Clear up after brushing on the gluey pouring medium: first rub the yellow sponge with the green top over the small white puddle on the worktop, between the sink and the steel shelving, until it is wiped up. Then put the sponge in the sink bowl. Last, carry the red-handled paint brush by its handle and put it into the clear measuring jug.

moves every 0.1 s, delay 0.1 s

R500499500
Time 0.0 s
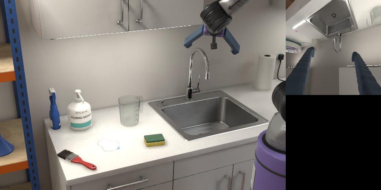C524 R578623668513550586402492519190e652507574

R498503501500500502500
R495509503499499504500
R488520507498499508500
R481531511497499513500
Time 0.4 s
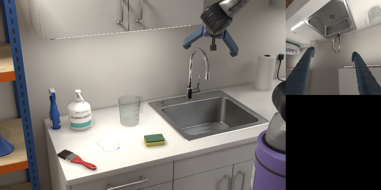C524 R575628669509551585403486519190e651507574

R476539512494500516500
R475542512492501517500
R476541511491502518500
R475541509490502517500
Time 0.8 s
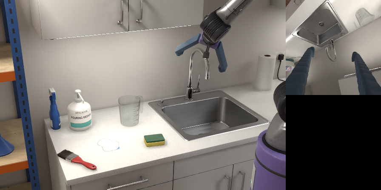C524 R565646675498559581410465524190e642507575

R476539506489503516500
R477538505489503516500
R478536503488504516500
R479535500487504515496
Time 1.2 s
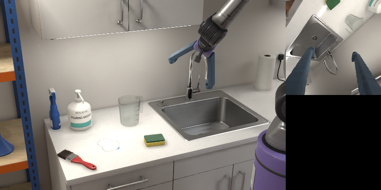C524 R555663678489569571422449537190e633507579

R478534498487504514500
R478533497486505513487
R479532495485505512500
R480532494485505512489
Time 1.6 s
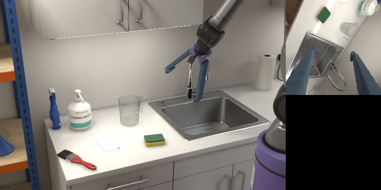C524 R545678677480579558437444554174e625509586

R481531492485506511500
R480530490485506510488
R480529488484506509500
R481529486484506509488
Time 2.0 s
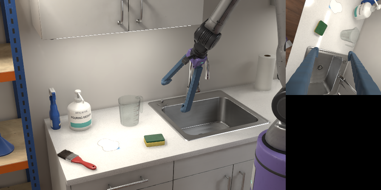C524 R536693673472586542451450571151e616511595

R481527485483506508500
R481527483483506507488
R482523484484505505500
R485519485486504504500
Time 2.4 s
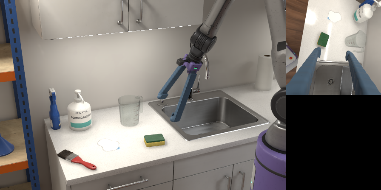C524 R528706667466591524464464586128e607516607

R488516485487504503488
R487518484486505503500
R483522482483505502491
R483523482483505502500
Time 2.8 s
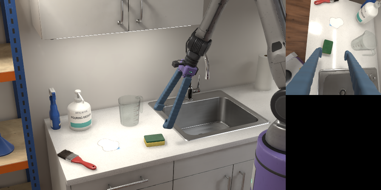C524 R521715659463593506472482594108e598522618

R486521484485504501500
R490513488489503501500
R494508492492502501500
R497503496
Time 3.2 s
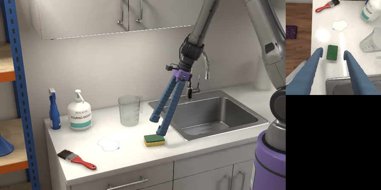C524 R516723654463592492477499597107e592529628

R499499499499500501497
R501498499
hold
hold
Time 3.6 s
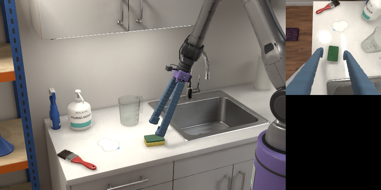C524 R516723654462592491477500597104e591529629

hold
hold
hold
hold
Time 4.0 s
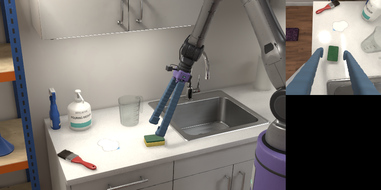C524 R516723654462592491477500597104e592529629

R501497499
hold
hold
R500499500
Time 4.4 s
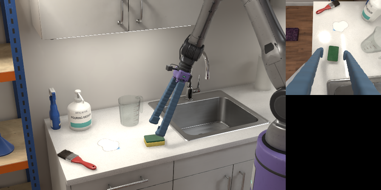C524 R516722654462592491477500597104e592529629

hold
R500500500500500500497
R500505500
R498512499500500500492
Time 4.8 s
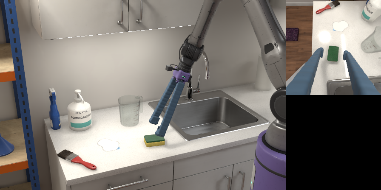C524 R516724654462592491477500597101e591529630

R496521499
R495525499500500500496
R496523499
R496517499500500501460
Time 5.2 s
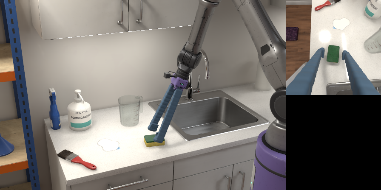C524 R514734653463592490477501597092e583536635

R497510499501500501460
R498506500501500500460
R499502499500500500490
R500501500500500500490
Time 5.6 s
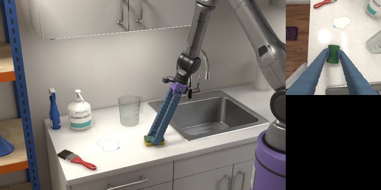C524 R513737653462592491477500597044e581539637

R500500500500500500490
hold
R500500500500500500495
hold
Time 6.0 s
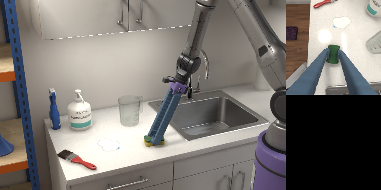C524 R513737653462592491477500597037e581539637

hold
hold
R499493499
R497486499
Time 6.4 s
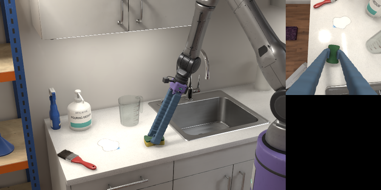C524 R512736653462592491477500597034e581538637

R489478500500500501508
R479476500
R464484500499499500500
R451494501498499501500
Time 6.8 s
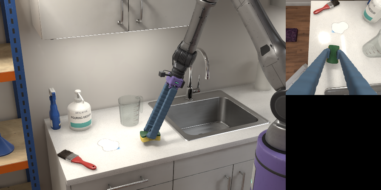C524 R503728653462592490476500597035e581535631

R445499502498499501500
R445499501
R446498500
R445499500
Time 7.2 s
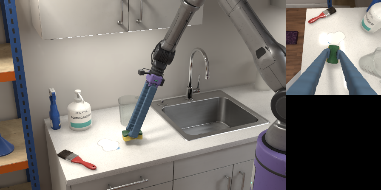C524 R479729655464592488475503597034e569543631

R446499501501501503500
R448499501
R456498500501501502500
R465498500501501502500
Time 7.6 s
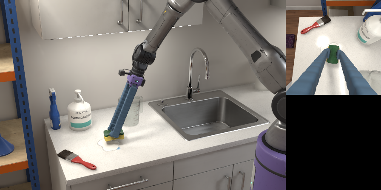C524 R457730656464593489475502597034e558551630

R476498499
R486498499501501502500
hold
R500498500
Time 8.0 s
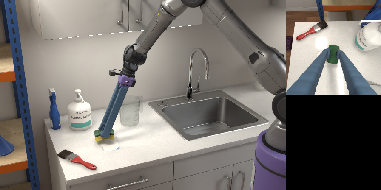C524 R450730656462592491477500597034e554554629

hold
hold
R500505499
R501511499
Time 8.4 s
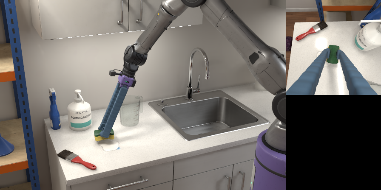C524 R450731656462592491477500597034e554554630

R501516500
R502517499
R504510496
R506503493
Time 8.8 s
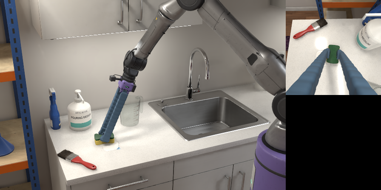C524 R450737656462592491477500597035e552557631

R506493493
R506484494
R512482492
R518487491
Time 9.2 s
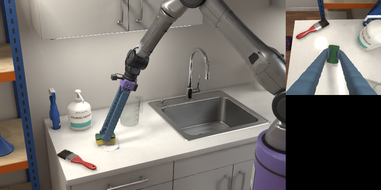C524 R453733653462592491477500597035e555553628

R516501493
R509513496
R501516498
R498512496
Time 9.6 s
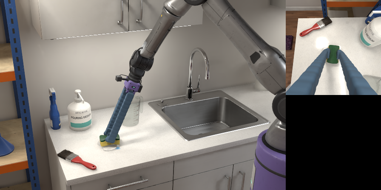C524 R457736651462592491477500597035e555553628

R497504494
R495498493
R497486492
R501477490
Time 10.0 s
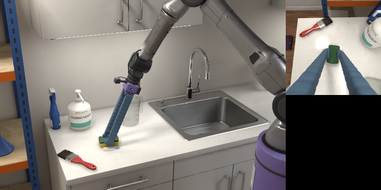C524 R455735649462592491477500597035e555552626

R508482482
R512495476
R509509481
R505515492
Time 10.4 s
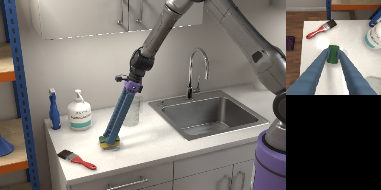C524 R459733641462592492477499597034e556548621

R502515498
R501511500
R501505499
hold
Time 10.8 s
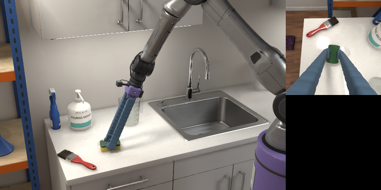C524 R459737640462592491477500597035e554550623

hold
R501502500
hold
hold
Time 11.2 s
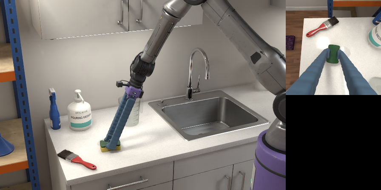C524 R459737640462592491477500597035e554551623

hold
R497501505
R494501512
R491502519
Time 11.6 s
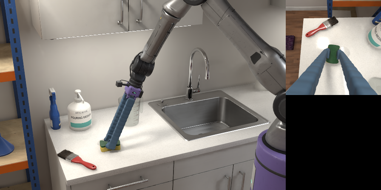C524 R458737642462592490476500597035e554552624

R488501524
R487501527
R487501527
R490501525
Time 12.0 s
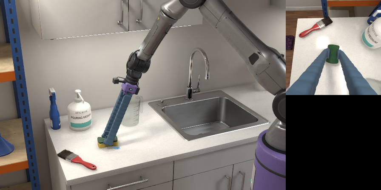C524 R453738653463592490476501597035e552556630

R496501521
R506500510
R514500497
R517501483
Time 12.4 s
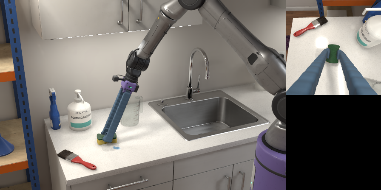C524 R455737657461592491477500597035e554556632

R516501473500500499500
R514501468
R512501467
R512498470
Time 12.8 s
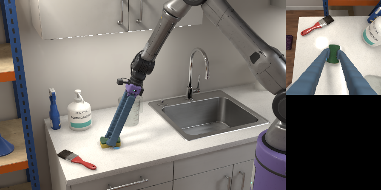C524 R460737645461592492477499597035e555551625

R511492475
R513478488
R518466502
R530468514
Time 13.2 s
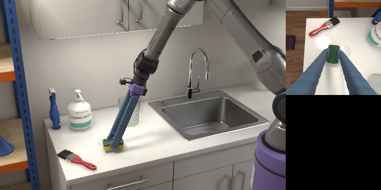C524 R465729639461592491477500597035e561543620

R540481521
R543489524
R545491524
R546491523
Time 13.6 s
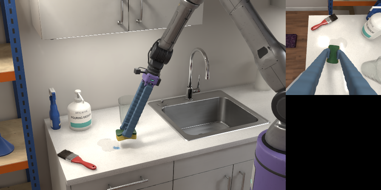C524 R483723649461591490477500597034e575536625

R544492521
R536494518
R528495515
R519496509
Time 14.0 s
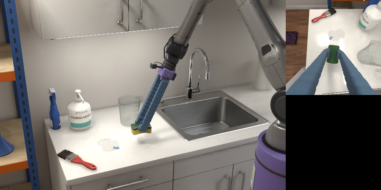C524 R499720657461591490477500597034e585532629

R512497505
R506499502
R502499501
hold
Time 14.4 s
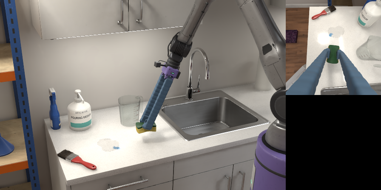C524 R502720658462592490477500597034e587531629

hold
R506499504500503501500
R512499508499507502500
R520498513498512503500
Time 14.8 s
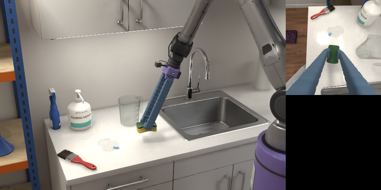C524 R505720660460591492482501598034e588531630

R526498518497516502500
R530499521498518502500
R531500521499518501500
R532500521499518500500
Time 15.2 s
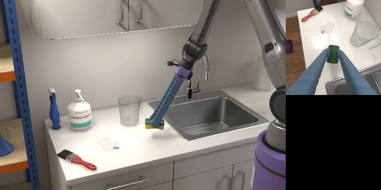C524 R517720669455589500507504600034e597528632

R533500522500518500500
R534500523501519499500
R535500524501519499500
R536500524501518498500
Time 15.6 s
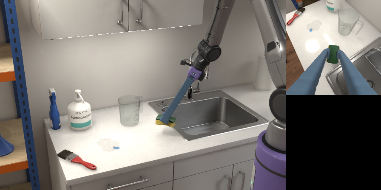C524 R532720678455589512534505594034e604526633

R536500526502518497500
R537499526502519496500
R537499526502519496500
R537499527501519496500
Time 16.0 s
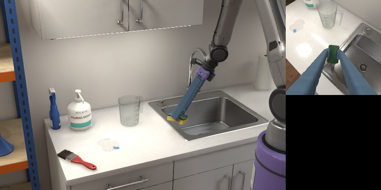C524 R548721689463590524558502581034e608524632

R537499528501519496500
R537499528501519497500
R537501529500518497500
R535510531499518497500
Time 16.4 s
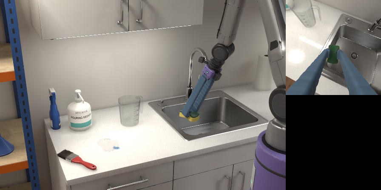C524 R565722700473591532578501562034e612524634

R530521531499516497500
R521533530499512497500
R513542526500508498500
R505547521501504499500
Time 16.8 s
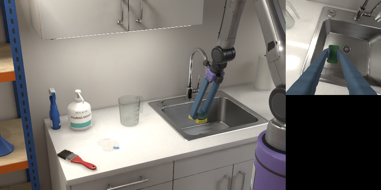C524 R575736711482593533588500547034e608534650

R500549517
R498550515
R497550515
R497546514
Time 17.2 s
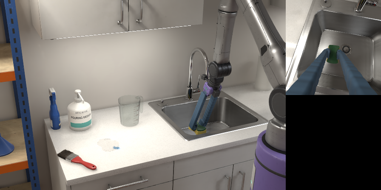C524 R575758719483593533589499546034e600553670

R498540512502500501500
R499531509
R499523506
R499516503501500501500
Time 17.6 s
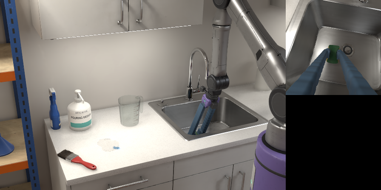C524 R575774723483592535589499546034e596568681

R500513501
R500510500
R500507500500500501540
R500503499500500500540
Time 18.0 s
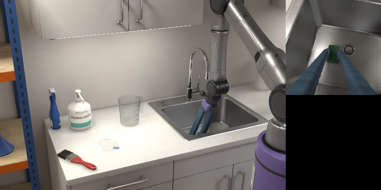C524 R574778723482592535589500546041e595573684

R501502499500500500539
R500500500
hold
hold
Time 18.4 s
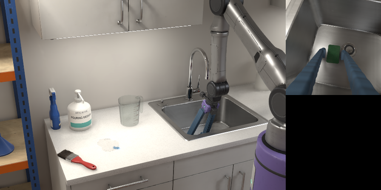C524 R574779723482592535589500546080e595574685

hold
R501489496
R502476492499500499500
R503460487
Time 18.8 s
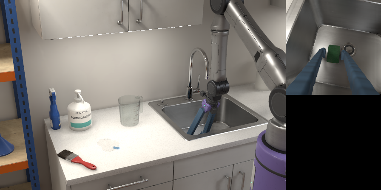C524 R575775722482592535589500546080e596569682

R503449484499500499500
R504444482
R504443481
R503445482
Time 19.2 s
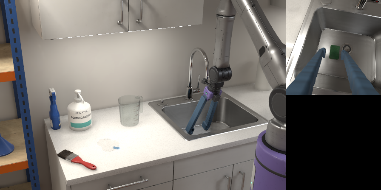C524 R576752714483592535589499546080e602547664

R500445481499498499500
R497445478499495499500
R489453475500490498500
R479464471501483496497
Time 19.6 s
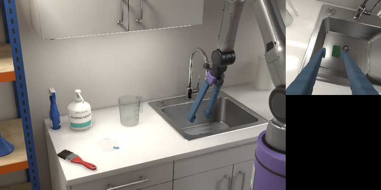C524 R574729705482592534585498553080e609528641

R469478470501477494500
R464490471501474494500
R463497473501473494500
R462499473502473494500
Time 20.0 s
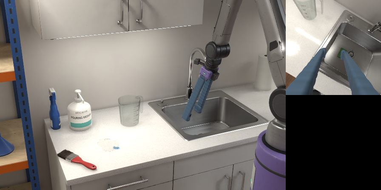C524 R560723693479593529560488579077e606524630

R463499472502473494500
R463500471502473495497
R463500471503474495500
R462501469504474495496
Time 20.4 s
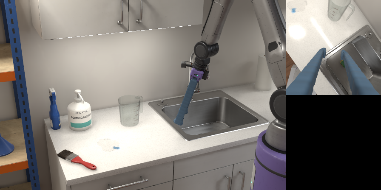C524 R544722683478595524522481596077e599524625

R463503469504474495500
R463503469504473496500
R464503468504473496500
R465502468504473496497
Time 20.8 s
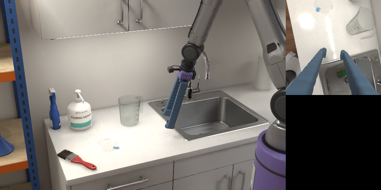C524 R528722672478595521482475595073e591525619

R465503468504473497500
R465502469504473497500
R465501470504474497500
R465501470504474497500
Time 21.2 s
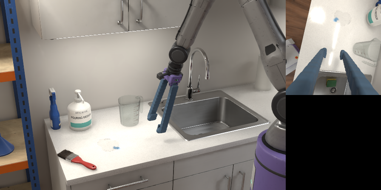C524 R512723661477596519444471578070e582527613

R465501470504474497500
R464499471505474497496
R465499471505474497500
R465500471505474497500
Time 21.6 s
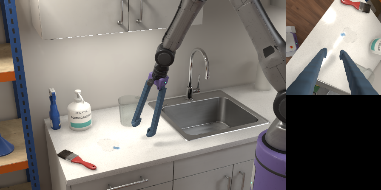C524 R495723649477596517417472548066e574530607

R465499472505474498500
R464499471506473498500
R463498471506474498500
R463498471506474497496
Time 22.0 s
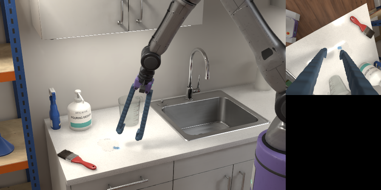C524 R479723637476596517404475509066e565534600

R463499472507474498500
R463499471507474498500
R463498470507474498500
R462498471507474498500
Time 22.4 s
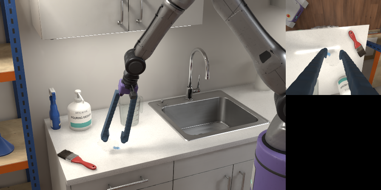C524 R462723625475595518407482468062e556539593

R461498471508474498500
R461498471508475499496
R461498470509475499500
R460499470509475499500
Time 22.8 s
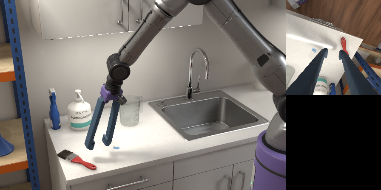C524 R444723613473594520425493434058e548546585

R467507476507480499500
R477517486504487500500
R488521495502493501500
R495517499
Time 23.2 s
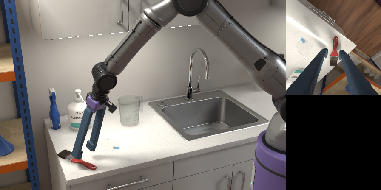C524 R433730606472593522441501419058e539554580

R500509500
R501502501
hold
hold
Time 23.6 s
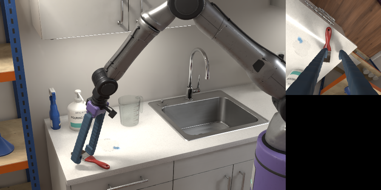C524 R432732606470593522442500419058e538555581

R502498500
R507498500
R514499500
R525499501500501500500
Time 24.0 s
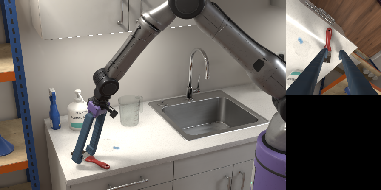C524 R435733606470593522442500419058e539554581

R532498502500502500500
R531500502500502500500
R524504502
R513507501
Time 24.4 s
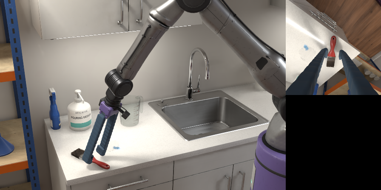C524 R447733607469593522440499420058e544549581

R505507500
R501504500
hold
hold
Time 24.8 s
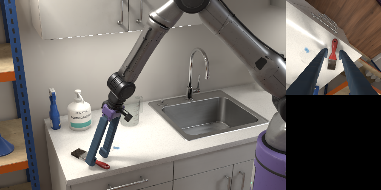C524 R448736607470593522440500420058e543550581

hold
R501500500
R501502500
R501503500
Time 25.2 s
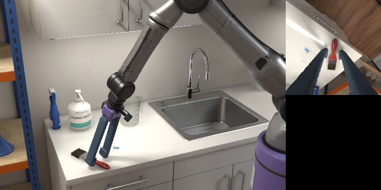C524 R448737607471593522440500420058e543550581

R501503500
R501503500
R500503500
R500503500
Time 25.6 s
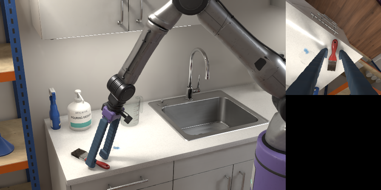C524 R448739607471593522440500420058e541552581

R501504500
R502504500
R501498500
hold
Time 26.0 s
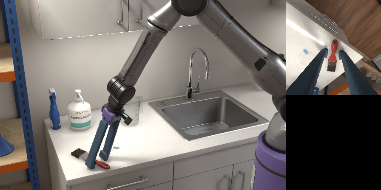C524 R448740607470593522440500420058e541552581

hold
hold
hold
hold
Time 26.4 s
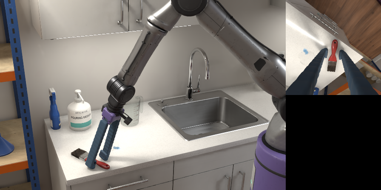C524 R448740607471593522440500420058e541552581

hold
R501498499500501500460
R501498499500501500460
R501498500500500500460
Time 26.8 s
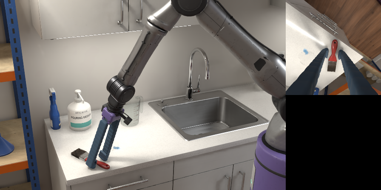C524 R448740607471593523439500421026e541552581

R501498500500500500474
hold
hold
R501497500
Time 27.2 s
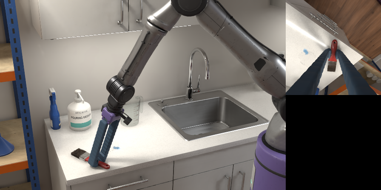C524 R448740607471593523439500421023e541552581

R502493502
R504487503
R506478505
R507470507
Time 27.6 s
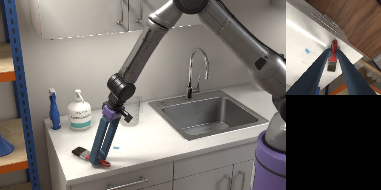C524 R449735608471593522439500421023e544549581

R507471507
R506478505
R503489502
R501495501
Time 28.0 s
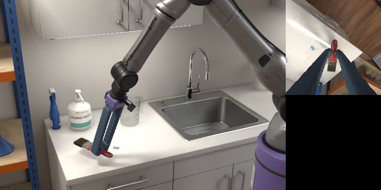C524 R451726610471593522439500421023e550543583

hold
hold
R501493503499503502500
R502488508497507504500
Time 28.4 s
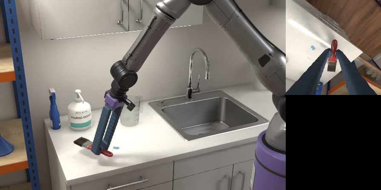C524 R451725611470593523438499422023e551543583

R504481515494512506500
R505475520491516507500
R504471522490518508500
R505471523491519509500
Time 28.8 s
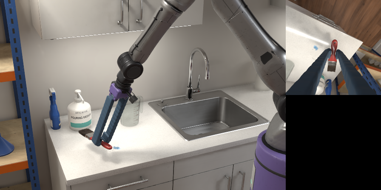C524 R453716619465592519423483438023e559536589

R504471524492519509500
R504470524492519509500
R504470524491520509500
R505470524491520509500
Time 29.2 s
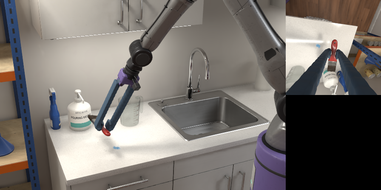C524 R455704629457589518413465466023e570529594

R504469525492519509500
R504469525492518509500
R504469525491519510500
R504468526491519511500
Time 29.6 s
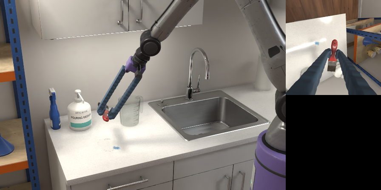C524 R457692640449584520414449498023e581524596

R505468526491518510500
R505468527491518510500
R504469528491519511500
R505471528491519511500
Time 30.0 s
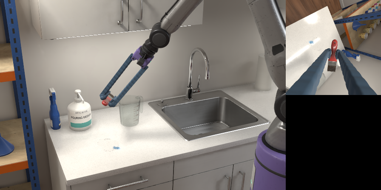C524 R459679650442578524427437529023e591520597

R505473528492518511500
R506475529492518510500
R507479529491519510500
R508481528491519511500
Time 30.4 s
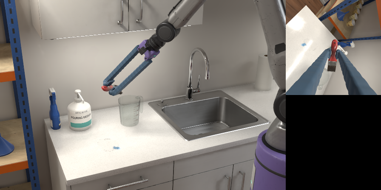C524 R461669661437572530450433555023e597517598

R508484526491519511500
R507487525491519511500
R507490525491518510500
R508491525491518511500
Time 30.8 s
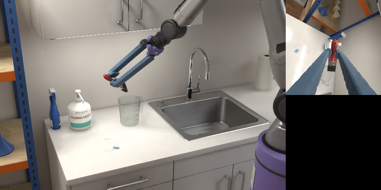C524 R464664672435566538479437574023e600516598

R508492523490518511500
R507494522490519511500
R507497523491519510500
R508499523491519510500
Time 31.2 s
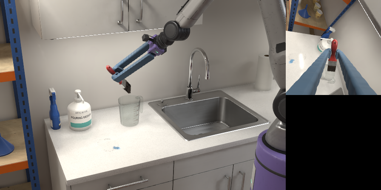C524 R467662682436561546511448585023e599517600

R509499522491519511500
R508499522492518512500
R508500523492518512500
R508500523492519511500
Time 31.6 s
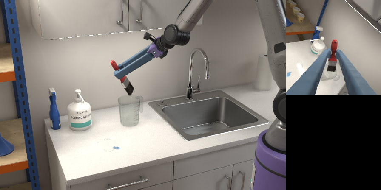C524 R471662692439557555542465583023e596518602

R508499523492519511500
R508499522493519512500
R508499523494518512500
R508499522494518512500
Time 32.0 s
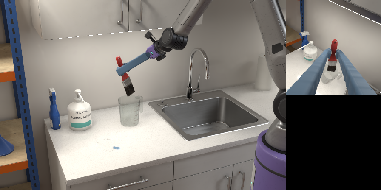C524 R474663702446553565568484571023e591521603

R507499519495516511500
R506499515497512509500
R504499510498508506500
R503499506499505503500
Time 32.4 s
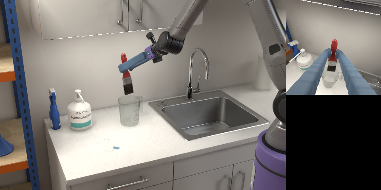C524 R477663709451550571582498557023e587523605

R502499502499503501500
hold
hold
hold
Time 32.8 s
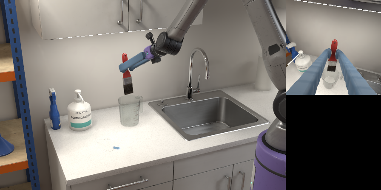C524 R477663710453551572583499555023e586523605

hold
R501505501499500500500
R500515502498500499500
R499528503496500498500
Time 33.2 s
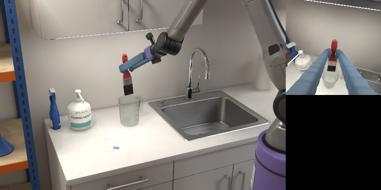C524 R477666710453552571583500555023e584524606

R499538502495500496500
R499540501494499496500
R500540500494499496500
R502538501494500496500
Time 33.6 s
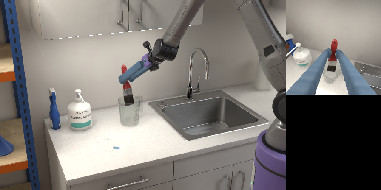C524 R476684711456560567583499555023e576530613

R501538500494500496500
R501536499494500496500
R501531499495500497500
R501523499496499498500
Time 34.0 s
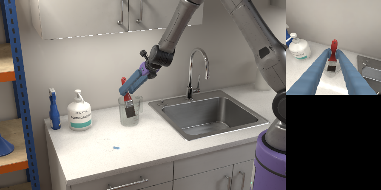C524 R476701711460568562583500555023e569537619

R502515500498499499500
R502509500
R501506499
hold
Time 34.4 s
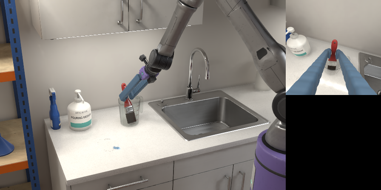C524 R476706711460569560583500556023e567539621

hold
hold
R501498500
R501499500500500500515
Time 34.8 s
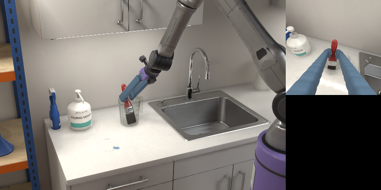C524 R476707711460569560583500556023e567540621

hold
hold
hold
R501497499
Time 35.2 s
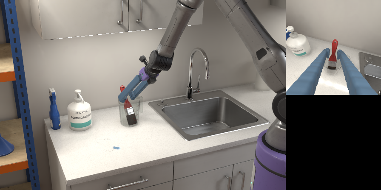C524 R476707711460569560583500556038e567540621

R503493497
R505487493500500500510
R510476487
R515468480500501500520
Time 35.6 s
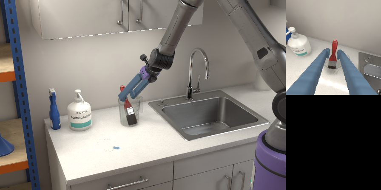C524 R478702708460569560583500556048e571536618

R521468472
R525474466500500499509
R527481464
R526486465499500499506
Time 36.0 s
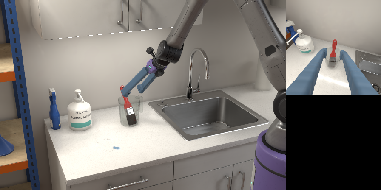C524 R488690694460569560583500556067e582525606

R523490470
R518492477
R512495485
R508496491
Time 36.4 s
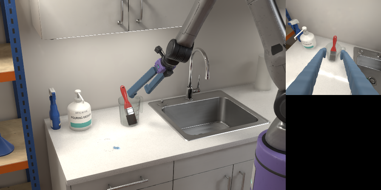C524 R495687683460569560583500556073e589520599

R504498496
hold
hold
hold
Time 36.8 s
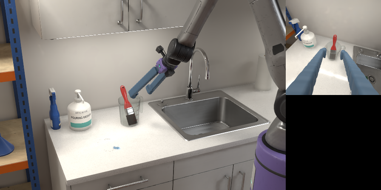C524 R496687682460570560583499556073e590520598

hold
hold
hold
hold
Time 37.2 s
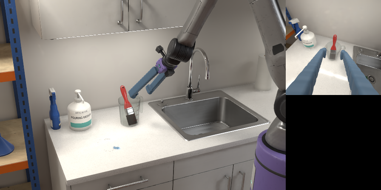C524 R496687682460570560583499556073e590520598

hold
hold
hold
hold
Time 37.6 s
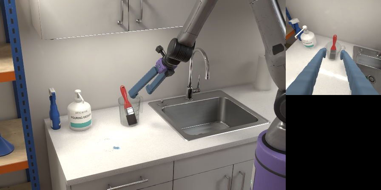C524 R496687682460570560583499556073e590520598

hold
hold
hold
hold
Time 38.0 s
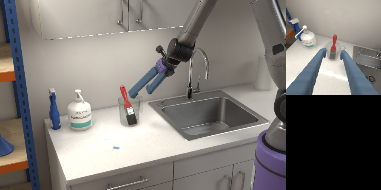C524 R496687682460570560583499556073e590520598

done
